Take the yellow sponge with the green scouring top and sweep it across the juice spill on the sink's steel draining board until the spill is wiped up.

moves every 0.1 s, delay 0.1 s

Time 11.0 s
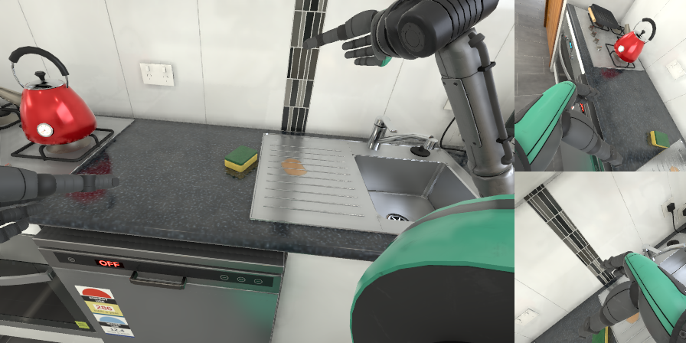C535 R533515373436535568573500568096t515488623i521606624m504606625r487607622l472604602e592568306 L447548305533547582593471479096t515512623i521394624m504394625r487393622l472396602e388528212

hold
R498503502500498497500
R494509505501495492500
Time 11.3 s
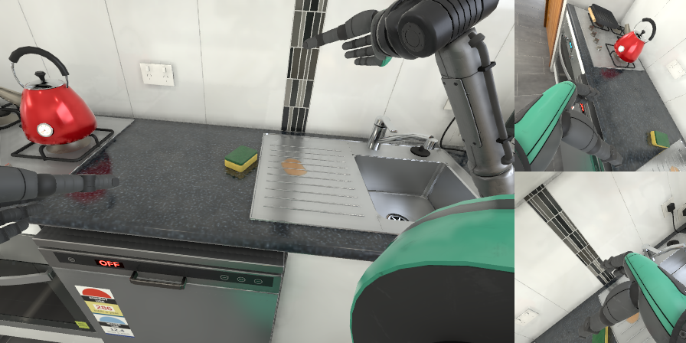C535 R533515373436535568573500568096t515488623i521606624m504606625r487607622l472604602e592568306 L447548305533547582593471478096t515512623i521394624m504394625r487393622l472396602e388528212

R489516508502492487500i500499500m500499500r500499500
R484522511502489481500
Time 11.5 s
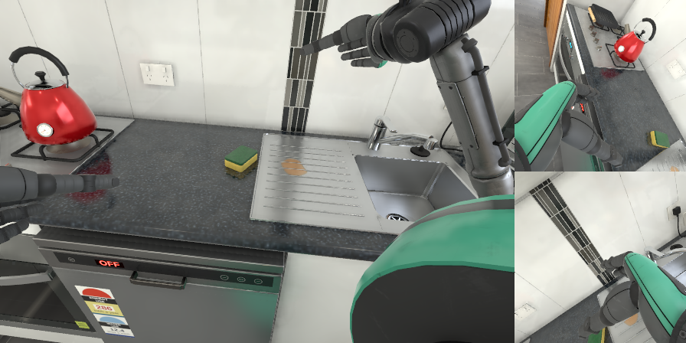C535 R531518375436540566569494572096t515488623i521606624m504606625r487607622l472604602e592568305 L447548305533547582593471478096t515512623i521394624m504394625r487393622l472396602e388528212

R482526513503486478500t500504501i500498501m500498500l500499500
R481528514503485476500t500501500i500500501m500499500
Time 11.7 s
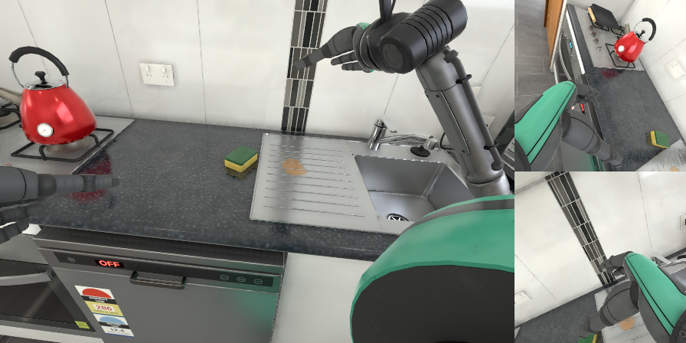C535 R527524377437549560561482578096t515488623i521604624m504606625r487606622l472604602e593569304 L447548305533547582593471478096t515512623i521394624m504394625r487393622l472396602e388528212

R480529515503485475500m500499500r500499500l500499500
R479529515503485475500t500501500i500498500m500498500r500498500l500497502
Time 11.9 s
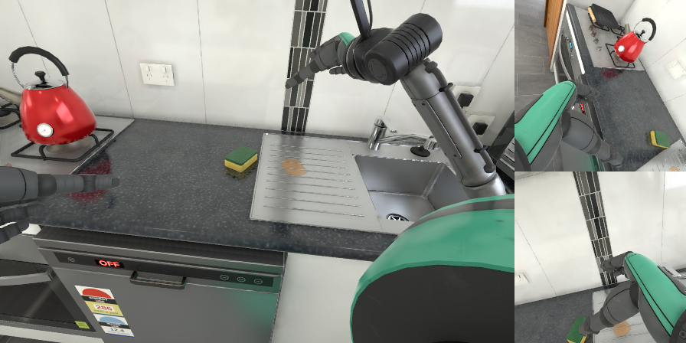C535 R524529379439556556551473582096t515491624i521604625m504605625r487606622l472603603e594569303 L447548305533547582593471478096t515512623i521394624m504394625r487393622l472396602e388528212

R479529514503484476500t500500501i500499500m500499500r500499500l500498502e507483502
R479529514503484476500t500501501m500499500r500499500l501498502
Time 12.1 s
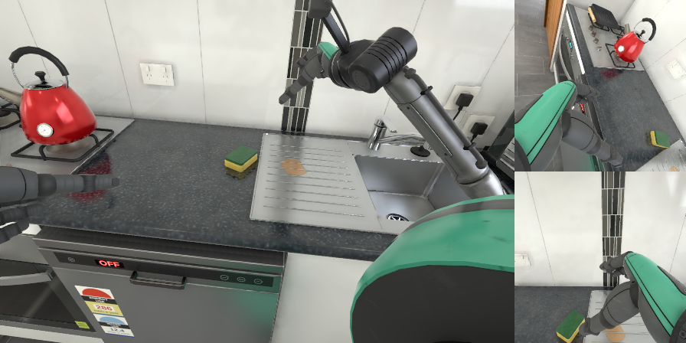C535 R519535383445566551535463586096t515490623i521602625m504604625r488605622l472603603e595567303 L447548305533547582593471478096t515512623i521394624m504394625r487393622l472396602e388528212

R479529514503485475500l500501500
R479528514503485475500i500505498
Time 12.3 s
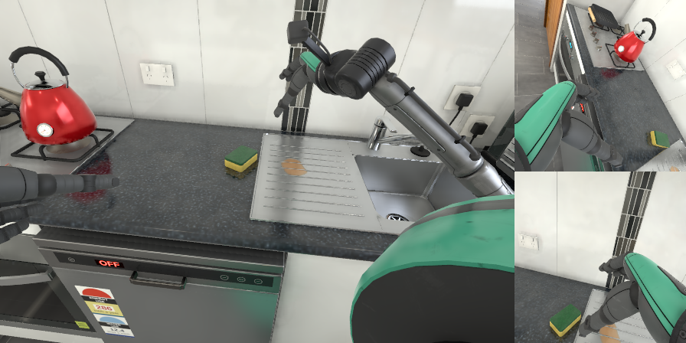C535 R514544386454577545512455589096t515490624i521599626m504603625r488604622l472601604e597562304 L447548305533547582593471478096t515512623i521394624m504394625r487393622l472396602e388528212

R479529514503485475500t500503501i500503499m500498500
R479529515503485476500t500501500i500505498m500499500l500501500
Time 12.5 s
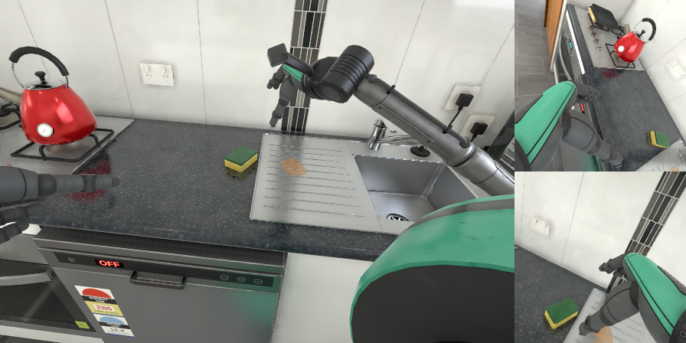C535 R510550389465584542493453588095t515491624i521599626m504603625r488604622l472601604e597556307 L447548305533547582593471479096t515512623i521394624m504394625r487393622l472396602e388528212

R478530514503485476500i500503499m500499500r500499500
R478530514503485475500i500505499m500499500r500499500l499500500
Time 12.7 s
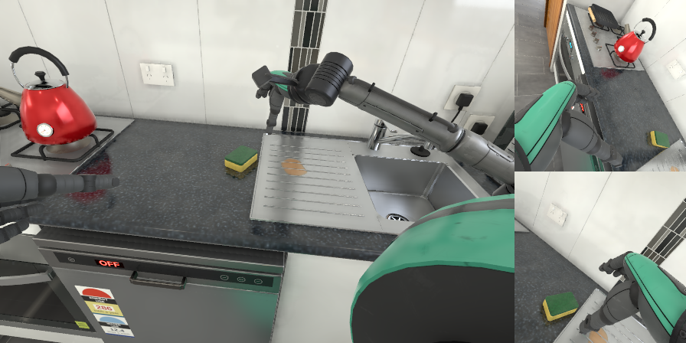C535 R505557393476588541475454585093t515493624i521599626m504602625r488604622l472602604e596548310 L447548305533547582593471479096t515512623i521394624m504394625r487393622l472396602e388528212

R479529514504484475500i500503499r500499500l500499500
R479529514503484476500t500501500i500503499l500502499e470449519
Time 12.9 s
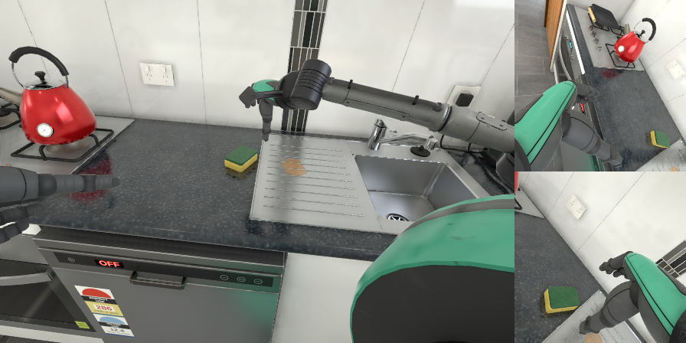C535 R501564396488591541457459580094t515492624i521601626m504602625r488603622l472602604e593536314 L447548305533547582593471479096t515512623i521394624m504394625r487393622l472396602e388528212

R478529514503485476500t500503501m500499500r500499500l501500500
R477530513503485475500t500501500i500498500r500498500l500498501
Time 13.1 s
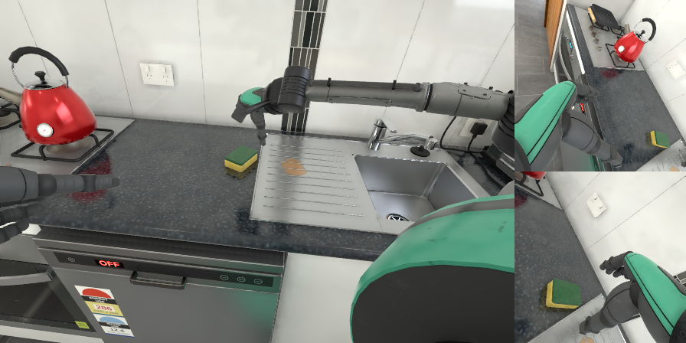C535 R496571399500591542441466573094t515493624i521602625m504601625r488602622l472603603e587524318 L447548305533547582593471479096t515512623i521394624m504394625r487393622l472396602e388528212

R479528513503485476500l500498501
R480526512503486478500
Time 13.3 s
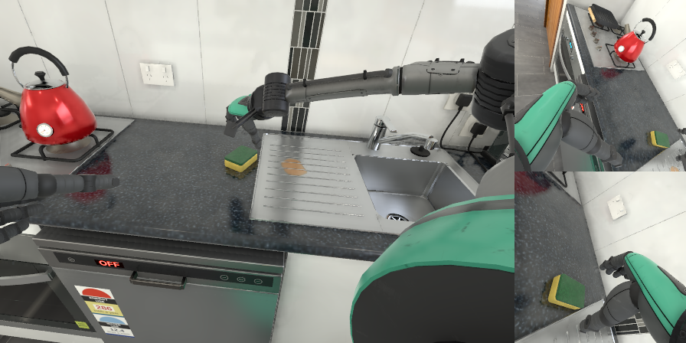C535 R493576401510589544431474567092t515494625i521602625m504601625r488602622l472601604e577516323 L447548305533547582593471479096t515512623i521394624m504394625r487393622l472396602e388528212

R484521509503489483500l500499500
R488515506502492488500l500499500
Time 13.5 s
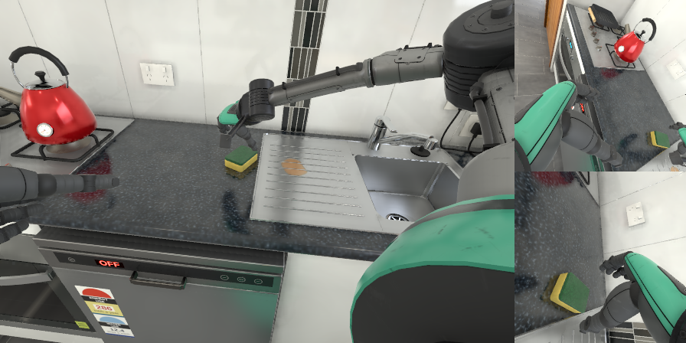C535 R488583404522585548419488557092t515494624i521600625m504601625r488601622l472600604e566511326 L447548305533547582593471479096t515512623i521394624m504394625r487393622l472396602e388528212

R493508503501495493500l500501500
R497502501l500501500
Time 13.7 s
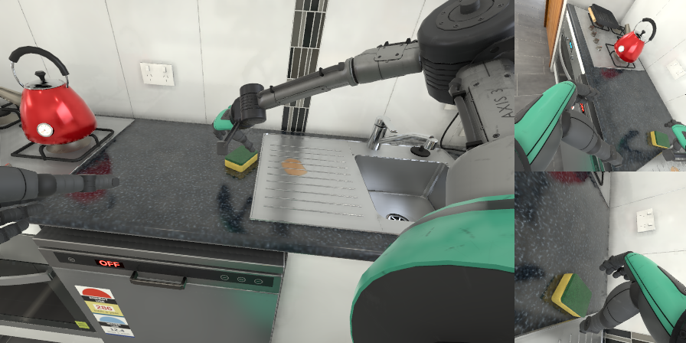C535 R486586405526583550415494553092t515494624i521600625m504601625r488601622l472599604e560510327 L447548305533547582593471479096t515512623i521394624m504394625r487393622l472396602e389528212

hold
hold
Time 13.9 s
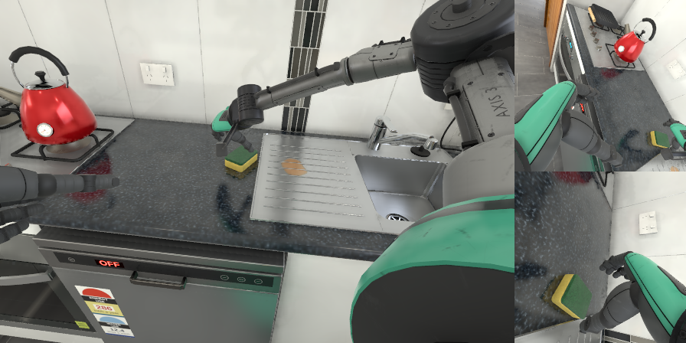C535 R486586405526582550415495552092t515494624i521600625m504601625r488601622l472601604e558509328 L447548305533547582593471479096t515512623i521394624m504394625r487393622l472396602e388528212

R500501501
R500509505
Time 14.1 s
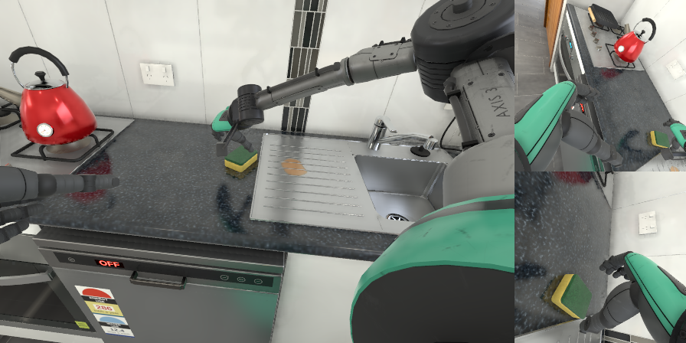C535 R486586406526582550415495552092t515494624i521600625m504601625r488601622l472600604e558509328 L447548305533547582593471478096t515512623i521394624m504394625r487393622l472396602e388528212

R501517510m500499500
R502522513
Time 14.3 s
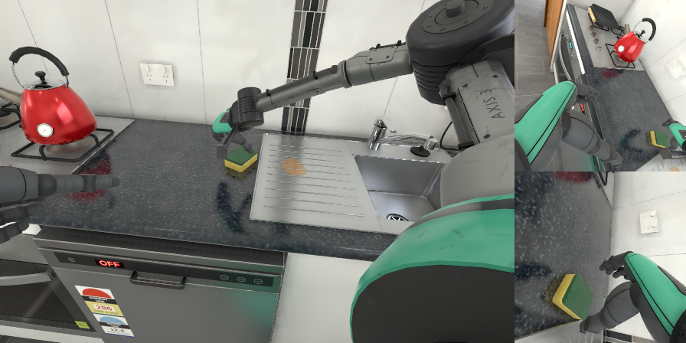C535 R486589407526582550415495552092t515494624i521600625m504601625r488601622l472600604e557510328 L447548305533547582593471478096t515512623i521394624m504394625r487393622l472396602e388528212

R503523514t500502500i500498500m500498500r500498500
R505522513t500506501l500498501
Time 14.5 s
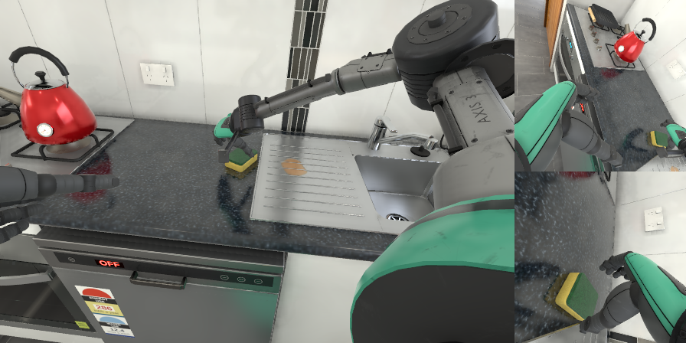C535 R486594410526582550415495552091t515494624i521600625m504600625r488601622l472600604e555513330 L447548305533547582593471479096t515512623i521394624m504394625r487393622l472396602e388528212

R506520512501499500500t500503500m500498500l500501500
R505517510t500504500i500498500r500498500l500498501
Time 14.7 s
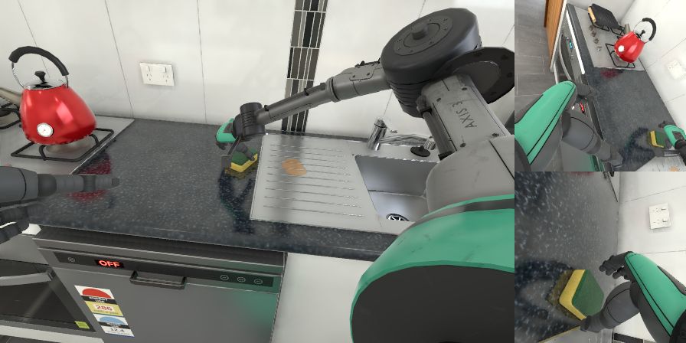C535 R487598412526582550415495552088t515496624i521598625m504599625r488599622l472600605e553516331 L447548305533547582593471479096t515512623i521394624m504394625r487393622l472396602e388528212

R504513508t500508501i500496501m500497500r500494500l500494503
R503507505t500504500i500496500m500495500r500496500l500497501
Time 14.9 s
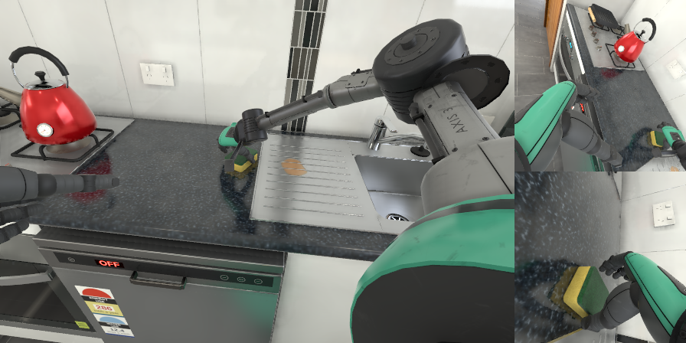C535 R488602415526582551415495552084t515499624i521597625m504598625r488598622l472598606e552518332 L447548305533547582593471479096t515512623i521394624m504394625r487393622l472396602e388528212

Rt500507500i500491500m500490500r500492500l500496502
R500500500t500509499i500491499m500488500r500488500l500492502
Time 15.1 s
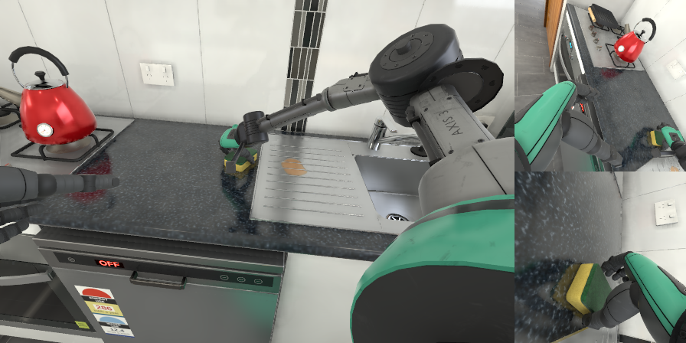C535 R489604416526582551415495552076t515503625i520593626m504594625r488594622l472594607e551520332 L447548305533547582593471478096t515512623i521394624m504394625r487393622l472396602e388528212

Rt500510500i501490500m500488500r500488500l500488502
Rt500501500i501500500m500499500r500495500l500494501
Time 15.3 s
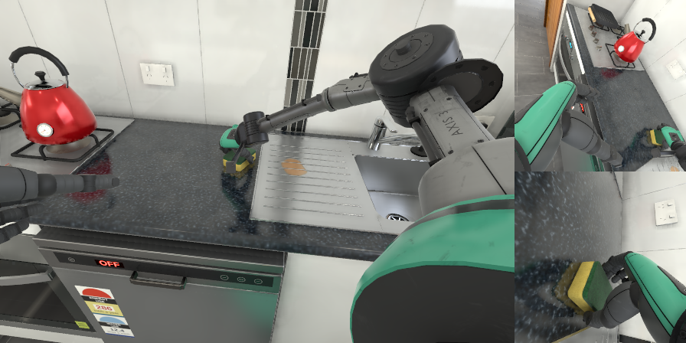C535 R489604416526582551415495552063t515508624i521587625m504586625r488586622l473588609e551520332 L447548305533547582593471478096t515512623i521394624m504394625r487393622l472396602e388528212

Rt500510500i500495500m500497500r500496500l500496500
Rt500518498i500491499m500496499
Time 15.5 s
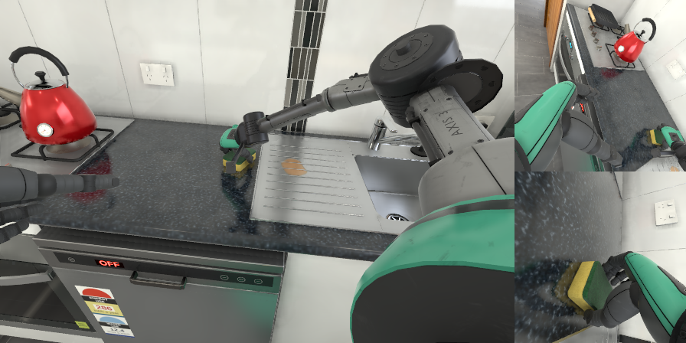C535 R489604416526582551415495552062t516509625i521586626m504585625r488583622l473584610e551520332 L447548305533547582593471478096t515512623i521394624m504394625r487393622l472396602e388528212

Rt501521497i500488499m500493499
Rt501519497i500488499m500492499r500496500l500497500
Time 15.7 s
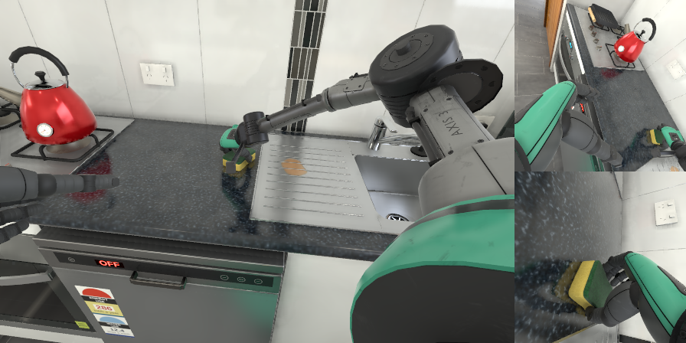C535 R489604416526582551415495552051t515517624i521582625m504583625r488580622l473582609e551520332 L447548305533547582593471478096t515512623i521394624m504394625r487393622l472396602e388528212

Ri500489499m500492499r500494500l500494500
Rt500508499i500492500m500494500r500494500l500494500
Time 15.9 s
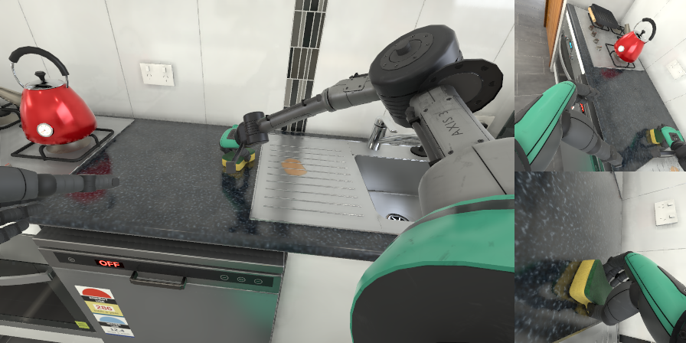C535 R489604416526582551415495552042t516523624i521579625m504580625r488578622l473580609e551520332 L447548305533547582593471478096t515512623i521394624m504394625r487393622l472396602e388528212

Rt500504499m500495500r500494500l500494500
Rt500502500i500495500r500495500
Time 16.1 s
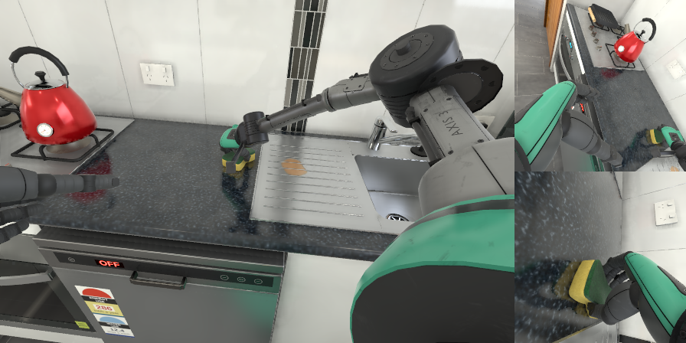C535 R489604416526582551415495552039t516523624i521577625m504577625r488576622l473577609e551520332 L447548305533547582593471478096t515512623i521394624m504394625r487393622l472396602e388528212

R501498500t499501500i500496500m500497500l500497500
R503489500t500501500i500497500
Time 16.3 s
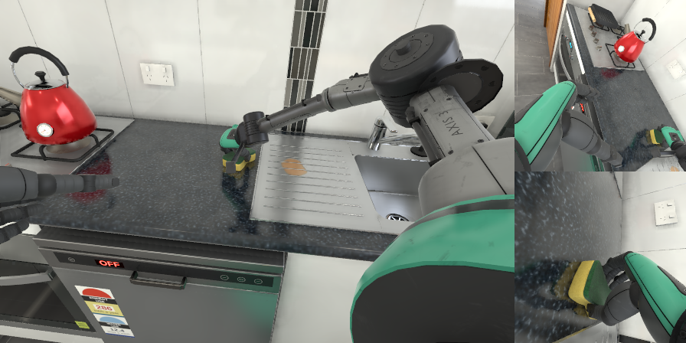C535 R489603416526582551415495552042t516520624i521577626m504576625r488572622l473573609e552520332 L447548305533547582593471478096t515512623i521394624m504394625r487393622l472396602e388528212

R506478501r500498500
R513472503500502500500t500503500i500497500
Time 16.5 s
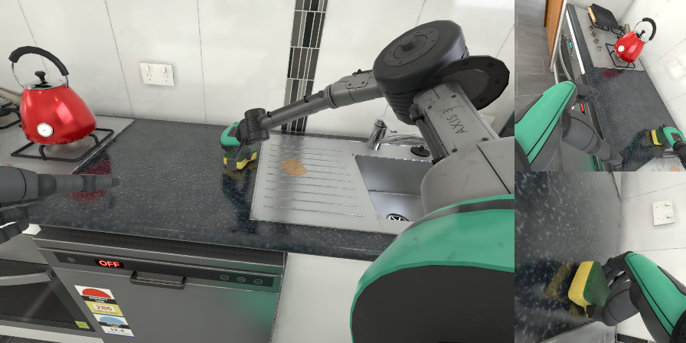C535 R490600416526582551415495552044t515517624i521577626m504576625r488572622l473572609e552519332 L447548305533547582593471478096t515512623i521394624m504394625r487393622l472396602e388528212

R522474504500505500500m500499500
R532489506500509500500t499504500i500498500
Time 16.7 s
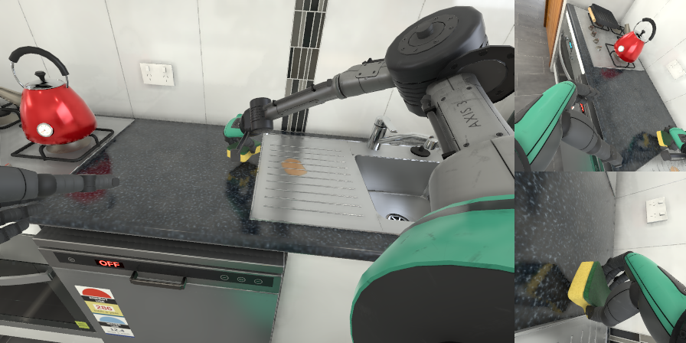C535 R493594417527582551416494553046t516516625i521577626m504576625r488571622l473572609e555515330 L447548305533547582593471478096t515512623i521394624m504394625r487393622l472396602e388528212

R538505508499511500500
R533511507499510500500t500504500
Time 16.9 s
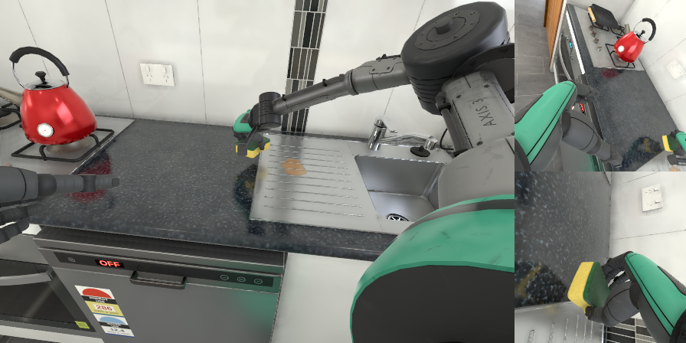C535 R501593419530582548420494560047t515515625i521578626m504576625r488571622l473572609e558514329 L447548305533547582593471478096t515512623i521394624m504394625r487393622l472396602e388528212

R522508505500507500500
R511504502
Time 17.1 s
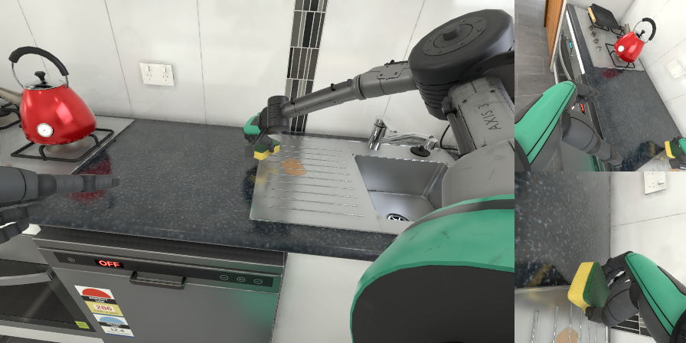C535 R507596420533583546424495565048t515514625i521578626m504576625r488571622l473572609e561515329 L447548305533547582593471478096t515512623i521394624m504394625r487393622l472396602e388528212

R503501500500501499500
hold
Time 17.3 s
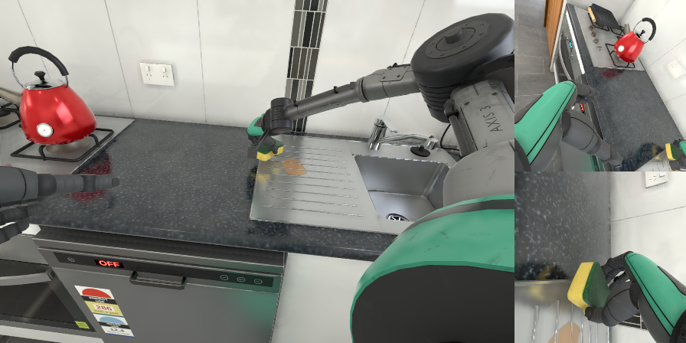C535 R509596420534583545425495566048t515514625i521578626m504576625r488571622l473572609e562516329 L447548305533547582593471478096t515512623i521394624m504394625r487393622l472396602e388528212

hold
R506507499
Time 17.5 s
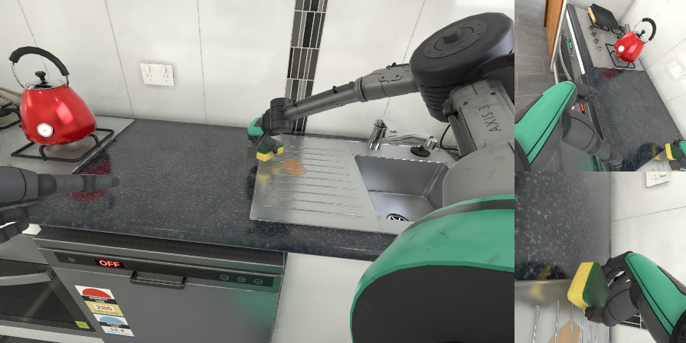C535 R509596420534582545425495566048t515514625i521578626m504576625r488571622l473572609e562516329 L447548305533547582593471478096t515512623i521394624m504394625r487393622l472396602e388528212

R513515499
R518518498
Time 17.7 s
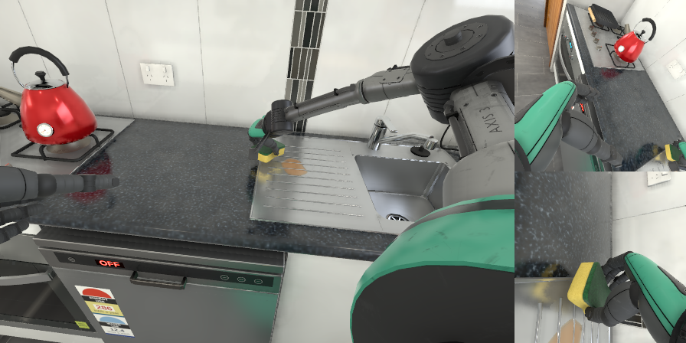C535 R511598420535582545425495566048t515514625i521578626m504576625r488571622l473572609e563517329 L447548305533547582593471478096t515512623i521394624m504394625r487393622l472396602e388528212

R521515498
R528509497
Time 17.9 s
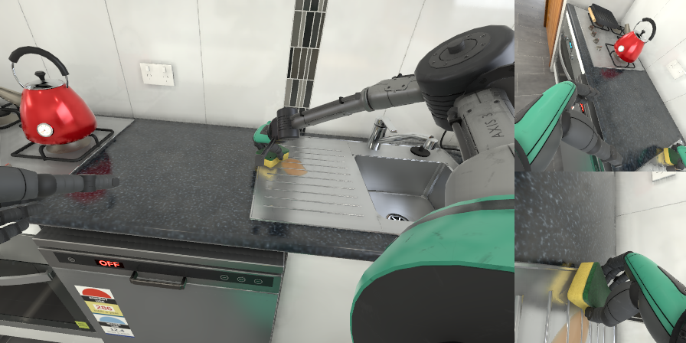C535 R515602420535582545425495566048t515514625i521578626m504576625r488571622l473572609e565519329 L447548305533547582593471478096t515512623i521394624m504394625r487393622l472396602e388528212

R533503496
R537502496
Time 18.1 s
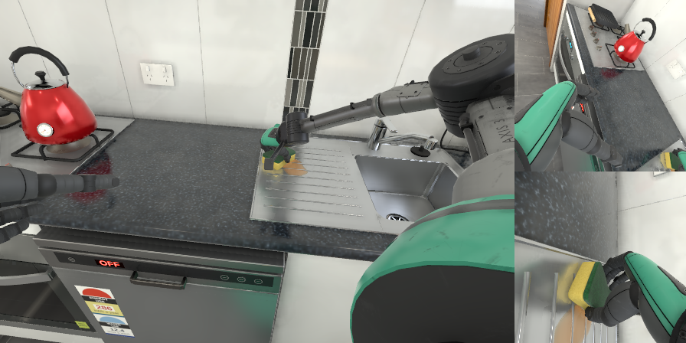C535 R521603419534582545425495566048t515514625i521578626m504576625r488571622l473572609e570521328 L447548305533547582593471478096t515512623i521394624m504394625r487393622l472396602e389528212

R537502496
R538502496
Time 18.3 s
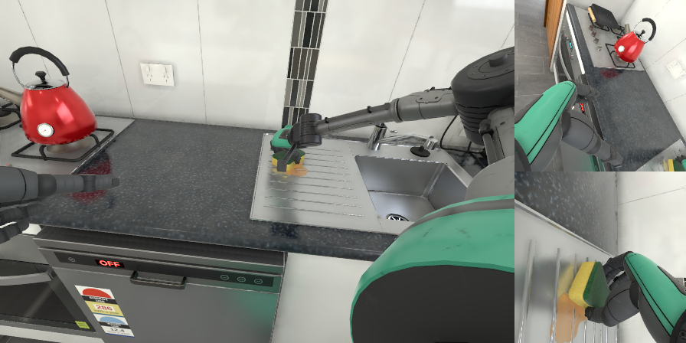C535 R529603419534582546425495566048t515514625i521578626m504576625r488571622l473572609e576522325 L447548305533547582593471478096t515512623i521394624m504394625r487393622l472396602e388528212

R536502495
R528501490
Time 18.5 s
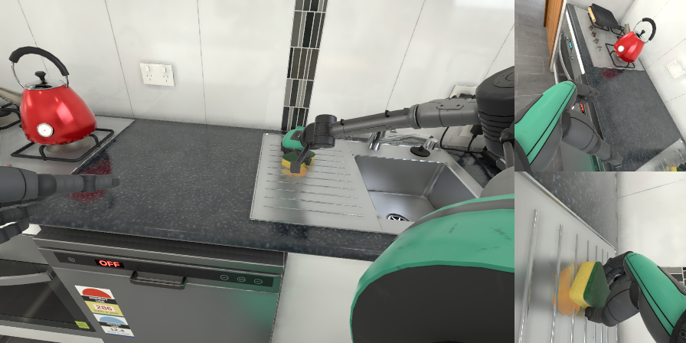C535 R537603418534582546425494566048t515514625i521578626m504576625r488571622l473572609e582524322 L447548305533547582593471478096t515512623i521394624m504394625r487393622l472396602e388528212

R518502484e521504483
R506502481
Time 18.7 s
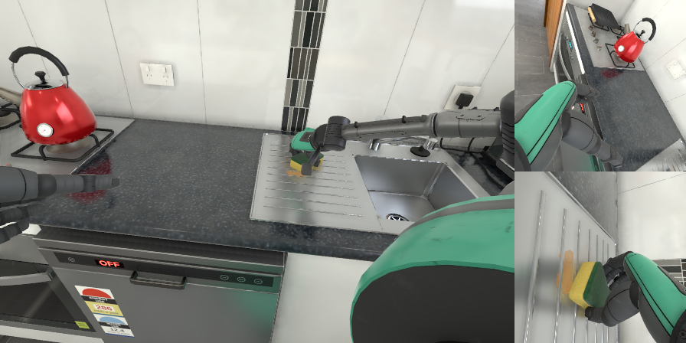C535 R542603416534582546425494566048t515514625i521578626m504576625r488571622l473572609e588527318 L447548305533547582593471478096t515512623i521394624m504394625r487393622l472396602e388528212

R492501480
R481502485
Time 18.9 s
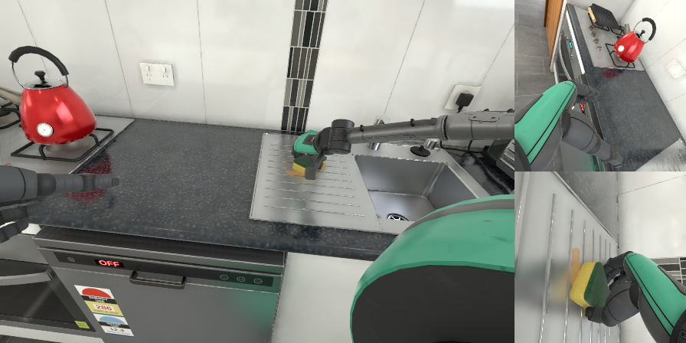C535 R542603412534582546425494566048t515514625i521578626m504576625r488571622l473572609e591526316 L447548305533547582593471478096t515512623i521394624m504394625r487393622l472396602e388528212

R477502493e499515504
R478501500e491504509
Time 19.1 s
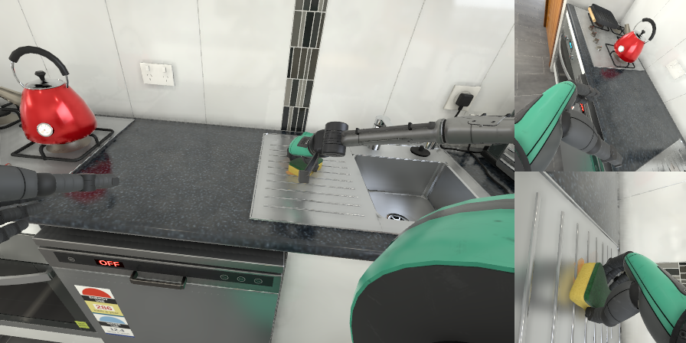C535 R539603409534582546425494566048t515514625i521578626m504576625r488571622l473572609e592527315 L447548305533547582593471478096t515512623i521394624m504394625r487393622l472396602e388528212

R475501502e480488515
R468501503
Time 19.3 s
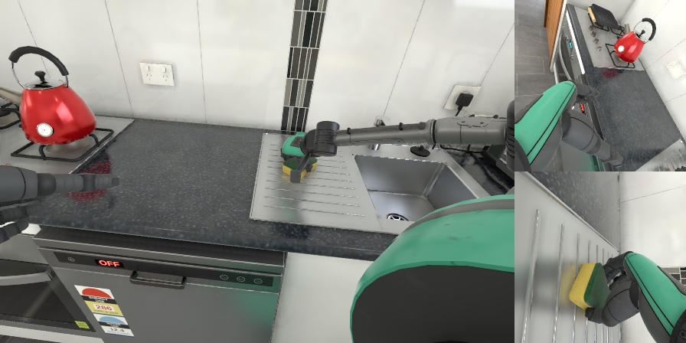C535 R533603409535582545425495566049t515514625i521578626m504576625r488571622l473572609e590529317 L447548305533547582593471479096t515512623i521394624m504394625r487393622l472396602e388528212

R463500503
R463500504
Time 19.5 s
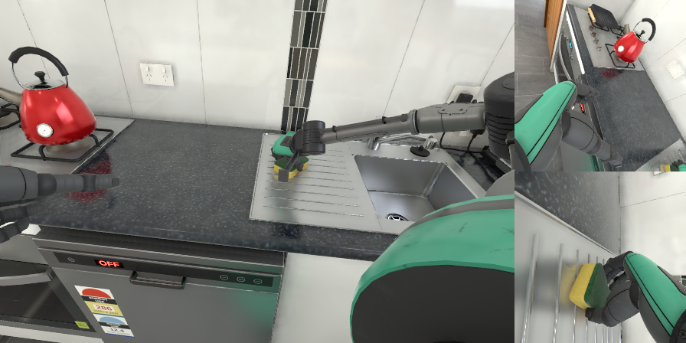C535 R525603410535582545425495566049t515514625i521577626m504576625r488571622l473572609e584525321 L447548305533547582593471479096t515512623i521394624m504394625r487393622l472396602e388528212

R466493503
R472482503
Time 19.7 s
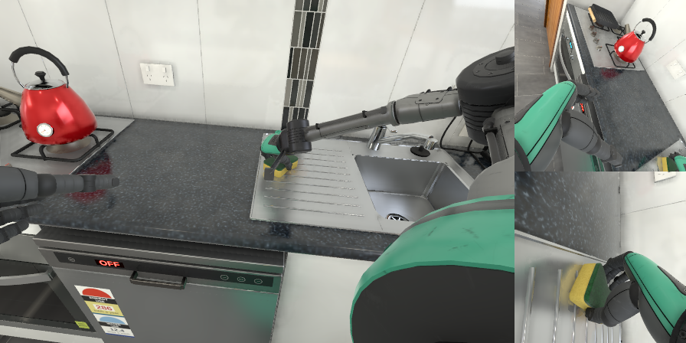C535 R518603410535582545425495566049t515514625i521578626m504576625r488571622l473572609e577522325 L447548305533547582593471479096t515512623i521394624m504394625r487393622l472396602e388528212

R474473504500499501500
R471471506501496501500i500498499
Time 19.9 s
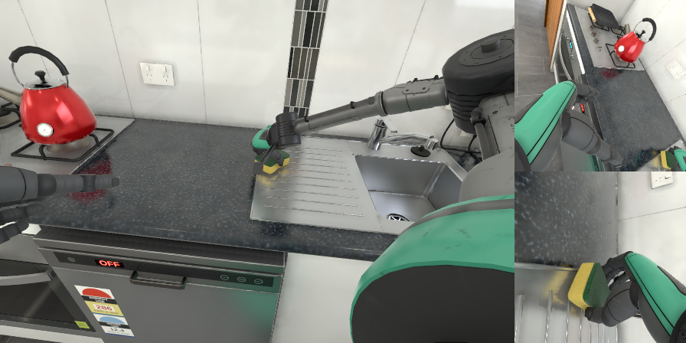C535 R512599411535582545425495566049t515514625i521578626m504576625r488571622l473572609e572519326 L447548305533547582593471479096t515512623i521394624m504394625r487393622l472396602e388528212

R465477508501493500500 L500499499
R459486510500490500500
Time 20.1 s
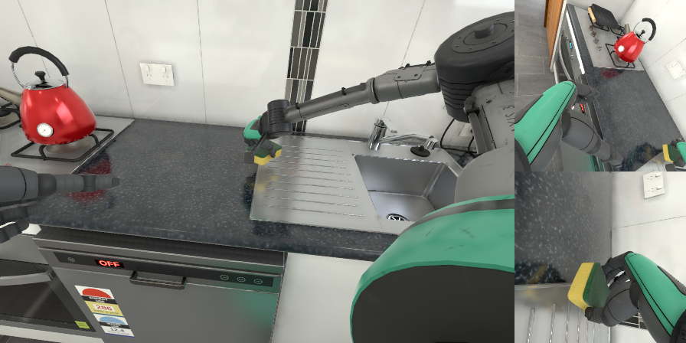C535 R505593412532582547423494563049t515514625i521578626m504576625r488571622l473572609e567515327 L447548305533547582593471478096t515512623i521394624m504394625r487393622l472396602e388528212

R461492510500490500500
R470496508500492500500
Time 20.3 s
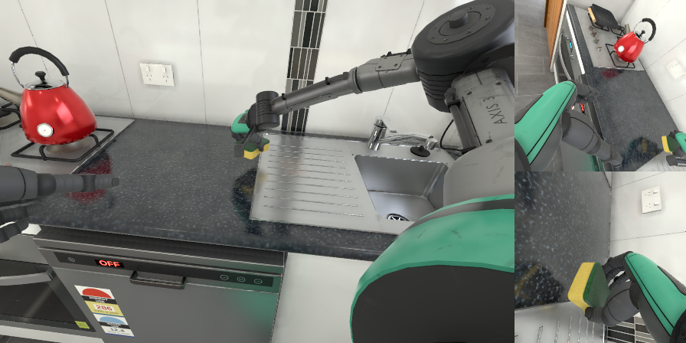C535 R495591414529582549418495557049t515514625i521578625m504576625r488571622l473572609e560513328 L447548305533547582593471479096t515512623i521394624m504394625r487393622l472396602e388528212

R482497505500495501500e489504504
R494498502501497501500
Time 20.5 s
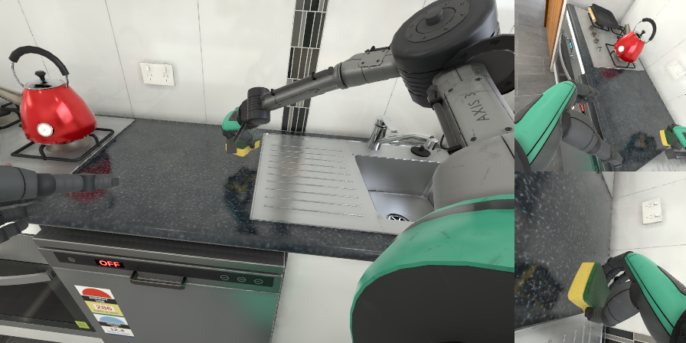C535 R490590416527582550415495553049t515514625i521578625m504576625r488571622l473572609e555512329 L447548305533547582593471479096t515512623i521394624m504394625r487393622l472396602e389528212

R501499500
hold
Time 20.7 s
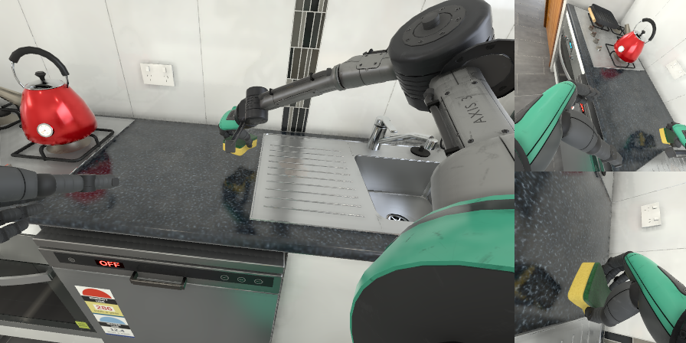C535 R489590416525582551414495551049t515514625i521578625m504576625r488571622l473572609e554513330 L447548305533547582593471478096t515512623i521394624m504394625r487393622l472396602e388528212

hold
R500508500
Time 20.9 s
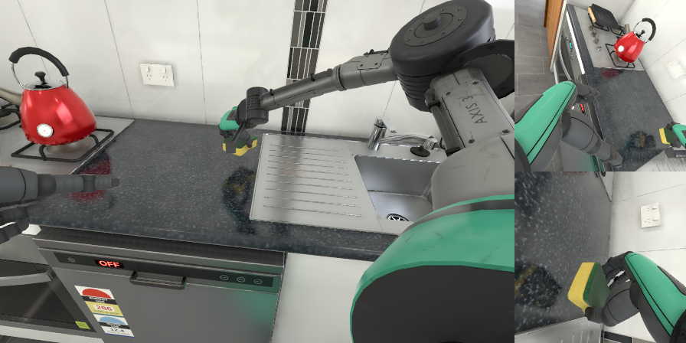C535 R489590416525582551414494551049t515514625i521578625m504576625r488571622l473572609e554513330 L447548305533547582593471478096t515512623i521394624m504394625r487393622l472396602e388528212

R500517500
R501522500
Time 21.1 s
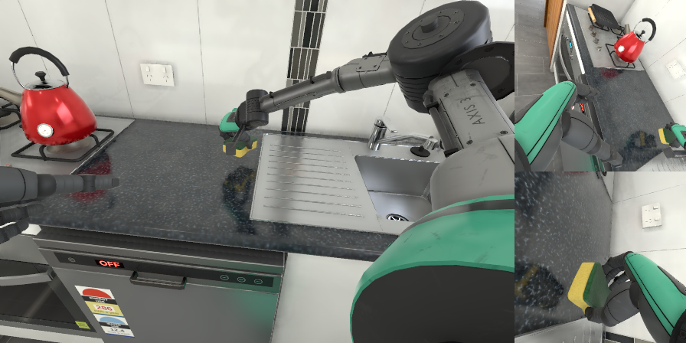C535 R489593416525582551414494551049t515514625i521578625m504576625r488571622l473572609e554514330 L447548305533547582593471478096t515512623i521394624m504394625r487393622l472396602e388528212

R501522500500500500500
R500521500
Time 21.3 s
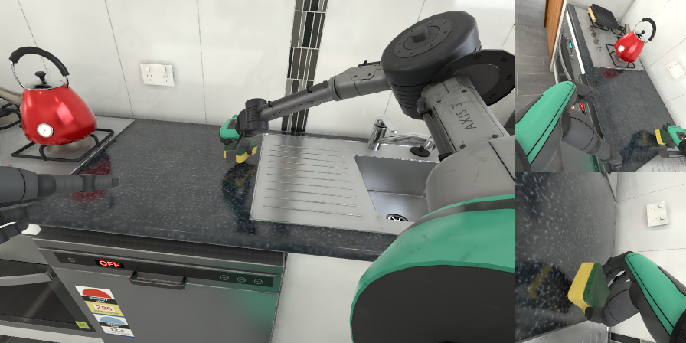C535 R489597416525582551415494552049t515514625i521578625m504576625r488571622l473572609e554516331 L447548305533547582593471479096t515512623i521394624m504394625r487393622l472396602e388528212

R500517499
R500509499500500500500
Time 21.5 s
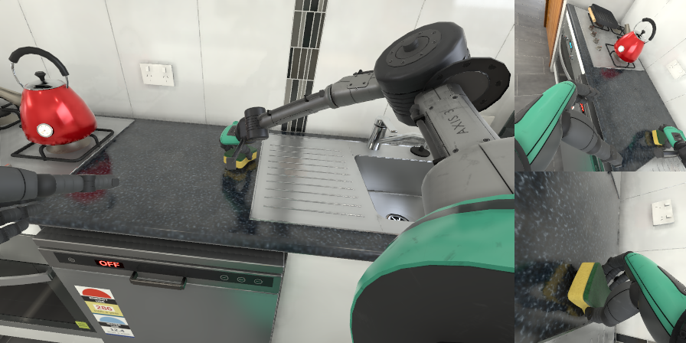C535 R489602416526582551415495552049t515514625i521578625m504576625r488571622l473572609e553519332 L447548305533547582593471479096t515512623i521394624m504394625r487393622l472396602e388528212

hold
hold
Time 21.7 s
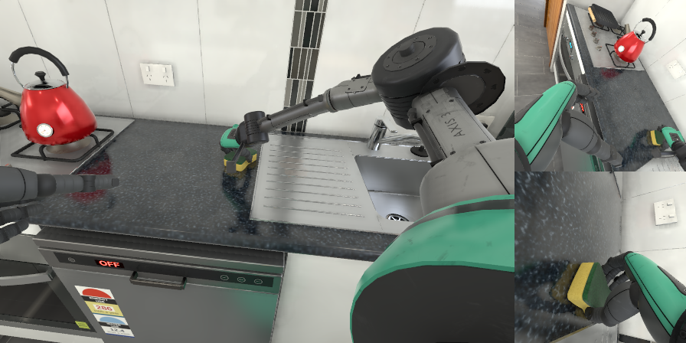C535 R489603416526582551415495552049t515514625i521578625m504576625r488571622l473572609e553521332 L447548305533547582593471479096t515512623i521394624m504394625r487393622l472396602e388528212

hold
Rt500504499i500499500m499500500r500501500l500502500
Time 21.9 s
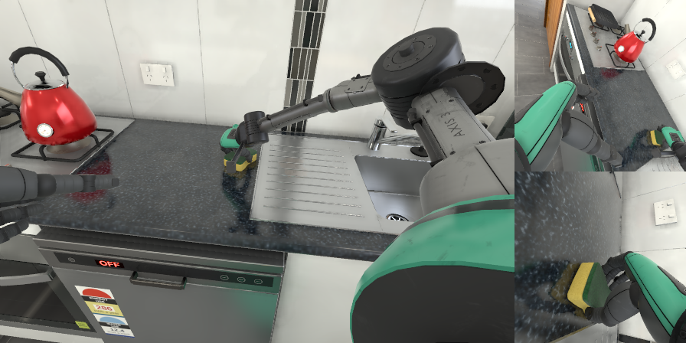C535 R489603416526582551415495552049t515514625i521578625m504576625r488571622l473572609e552521332 L447548305533547582593471478096t515512623i521394624m504394625r487393622l472396602e388528212

Rt500498499i500505500m500506500r500509500l500510501
Rt500491500i500511500m500513500r500517500l500518499
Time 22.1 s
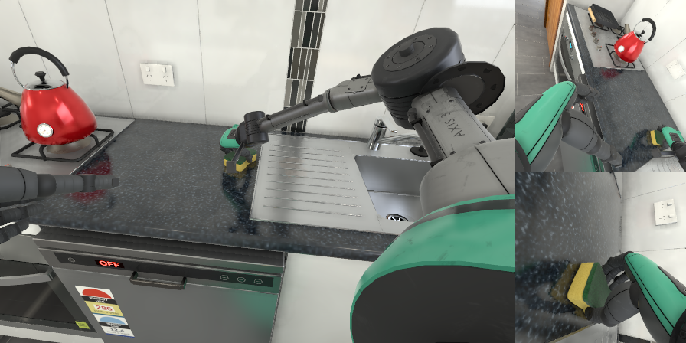C535 R489603416526582551415495552050t515513625i521579625m504577626r488572622l472574610e552521332 L447548305533547582593471478096t515512623i521394624m504394625r487393622l472396602e388528212

Rt500490500i500511500m500513500r500517500l500517498
Rt500491500i500509500m500510500r500512499
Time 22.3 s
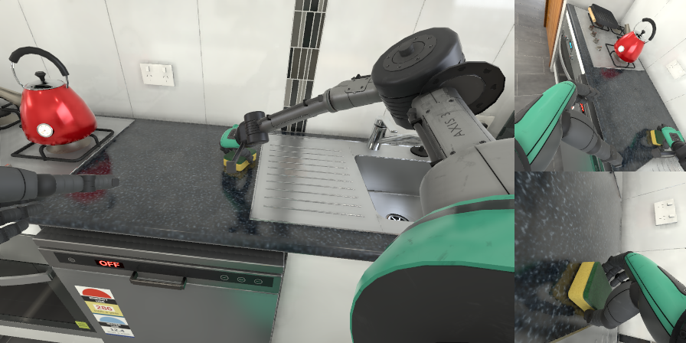C535 R489603416526582551415495552060t515509624i521584625m504583626r488580622l472583610e552521332 L447548305533547582593471478096t515512623i521394624m504394625r487393622l472396602e388528212

Rt500495500i500504500m500504500
Rt500498500l500501500
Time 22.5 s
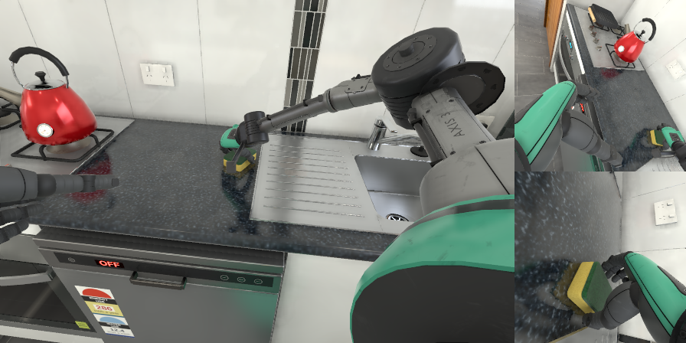C535 R489603416526582551415495552075t515502625i521592626m504592626r487591622l472593608e552521332 L447548305533547582593471478096t515512623i521394624m504394625r487393622l472396602e388528212

Ri500499500
R498495498t500494500i500506500m500506500r500507500l500506497
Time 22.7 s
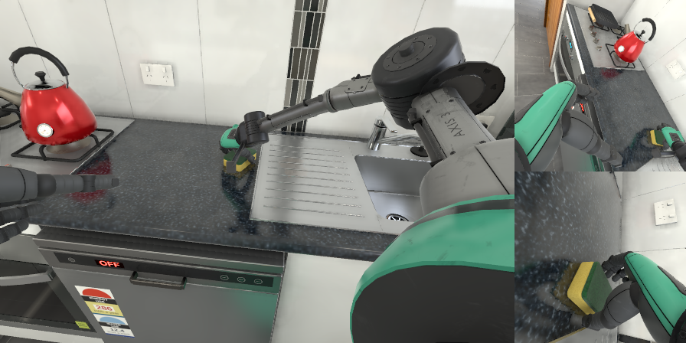C535 R489603416526582551415495552077t515501625i521592626m504592626r487592621l472593608e552521332 L447548305533547582593471478096t515512623i521394624m504394625r487393622l472396602e388528212

R496487494t500492500i500508500m500508500r500509500l500508497
R494478489r500507500
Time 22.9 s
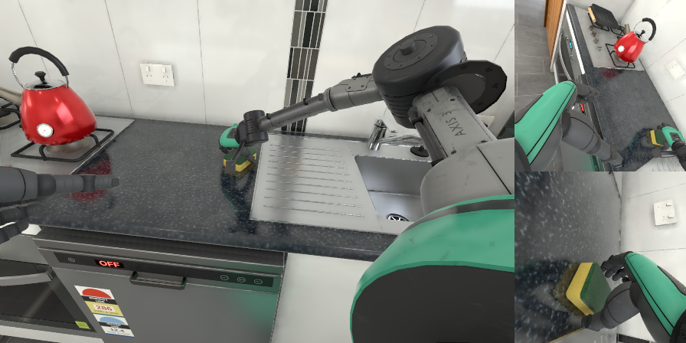C535 R489602415526582551415495552083t515498625i521596626m504596626r487596622l473594607e553520332 L447548305533547582593471478096t515512623i521394624m504394625r487393622l472396602e388528212

R494471485
R494466482
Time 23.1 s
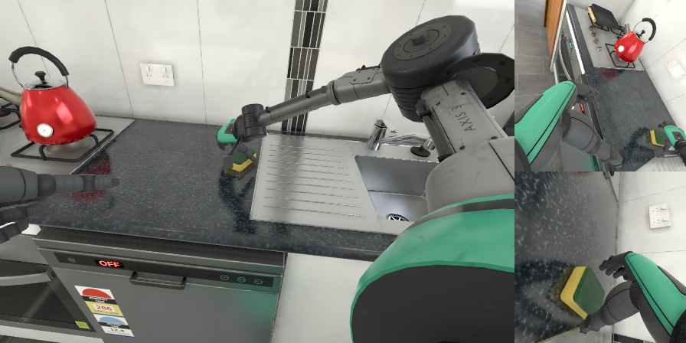C535 R487597413525582551415495552092t515493625i521600625m504600626r487600622l472599605e554517331 L447548305533547582593471478096t515512623i521394624m504394625r487393622l472396602e388528212

R497465480
R501465480
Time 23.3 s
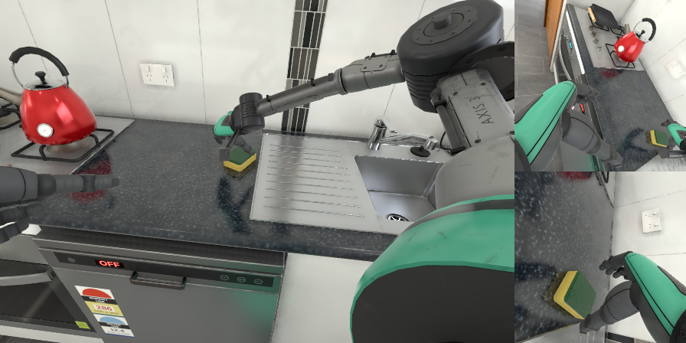C535 R486589409525582551414494551092t515493625i521600625m504600626r487601622l472600605e556513329 L447548305533547582593471478096t515512623i521394624m504394625r487393622l472396602e388528212

R504466480
R505471482
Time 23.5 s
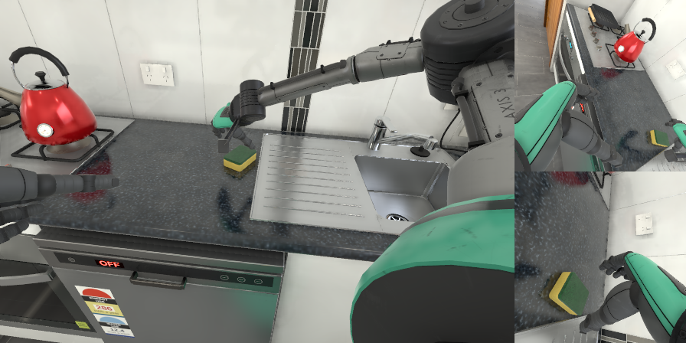C535 R486583405525582551414494551092t515493625i521600625m504600626r487601622l472600605e560510327 L447548305533547582593471478096t515512623i521394624m504394625r487393622l472396602e388528212

R505479486
R503487492
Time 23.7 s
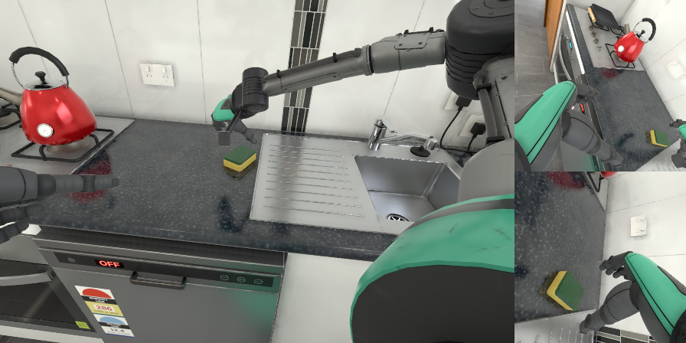C535 R488576401525582551414494551092t515493625i521600625m504600626r487601622l472600604e564507325 L447548305533547582593471478096t515512623i521394624m504394625r487393622l472396602e388528212

R501495497
hold
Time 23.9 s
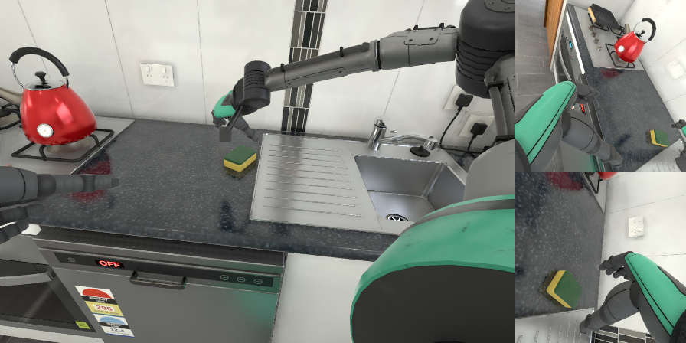C535 R488573399525582551414494551092t515493625i521600625m504600626r487601622l472600604e567506324 L447548305533547582593471478096t515512623i521394624m504394625r487393622l472396602e388528212

hold
hold
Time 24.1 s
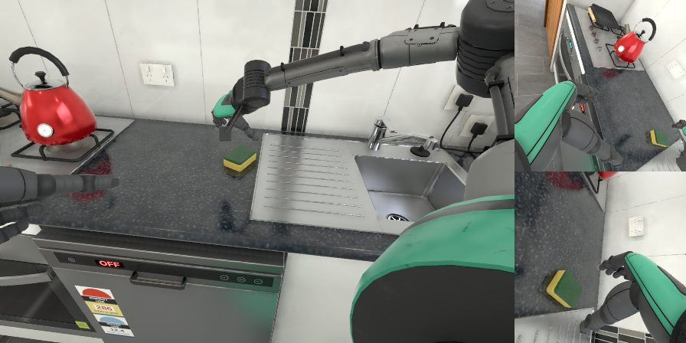C535 R488574399526582551414495551092t515493625i521600625m504600626r487601622l472600604e567506323 L447548305533547582593471478096t515512623i521394624m504394625r487393622l472396602e388528212

hold
hold
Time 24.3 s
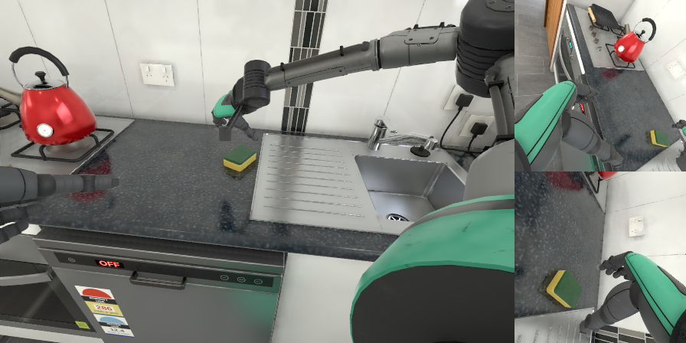C535 R488574399526582551414495551092t515493625i521600625m504600626r487601622l472600604e567506323 L447548305533547582593471478096t515512623i521394624m504394625r487393622l472396602e388528212

hold
hold
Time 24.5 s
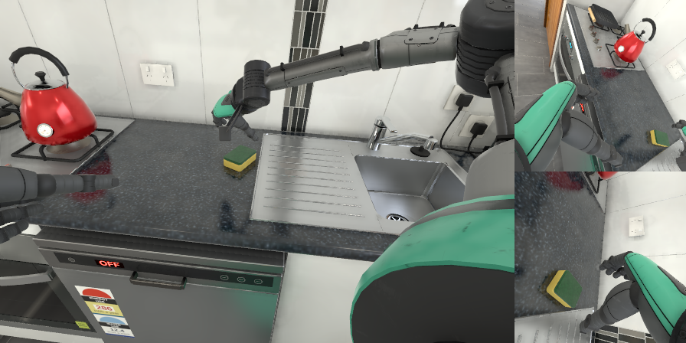C535 R488574399526582551414495551092t515493625i521600625m504600626r487601622l472600604e567506323 L447548305533547582593471478096t515512623i521394624m504394625r487393622l472396602e388528212

hold
hold
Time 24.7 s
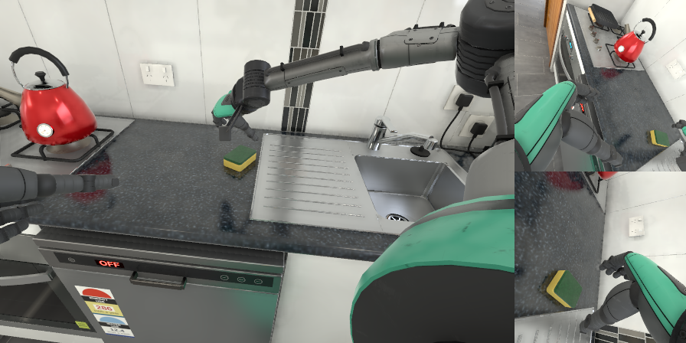C535 R488574399526582551414495551092t515493625i521600625m504600626r487601622l472600604e567506323 L447548305533547582593471478096t515512623i521394624m504394625r487393622l472396602e388528212

hold
hold
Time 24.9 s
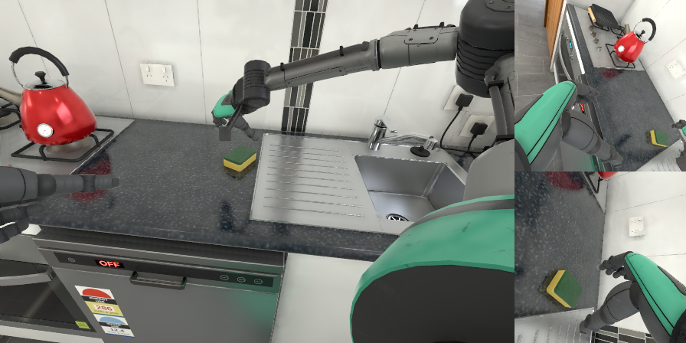C535 R488574399526582551414495551092t515493625i521600625m504600626r487601622l472600604e567506323 L447548305533547582593471478096t515512623i521394624m504394625r487393622l472396602e388528212

hold
hold
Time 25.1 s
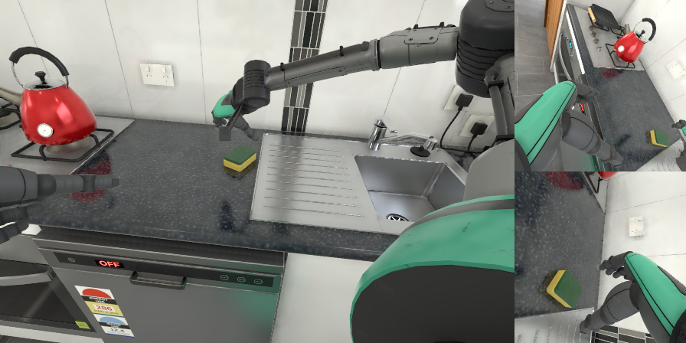C535 R488574399526582551414495551092t515493625i521600625m504600626r487601622l472600604e567506323 L447548305533547582593471478096t515512623i521394624m504394625r487393622l472396602e388528212

hold
hold
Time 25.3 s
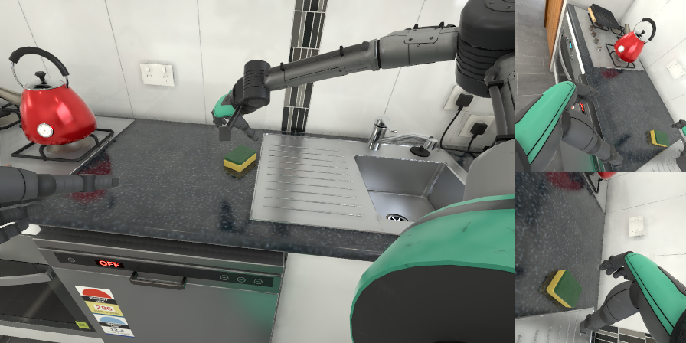C535 R488574399526582551414495551092t515493625i521600625m504600626r487601622l472600604e567506323 L447548305533547582593471478096t515512623i521394624m504394625r487393622l472396602e388528212

done
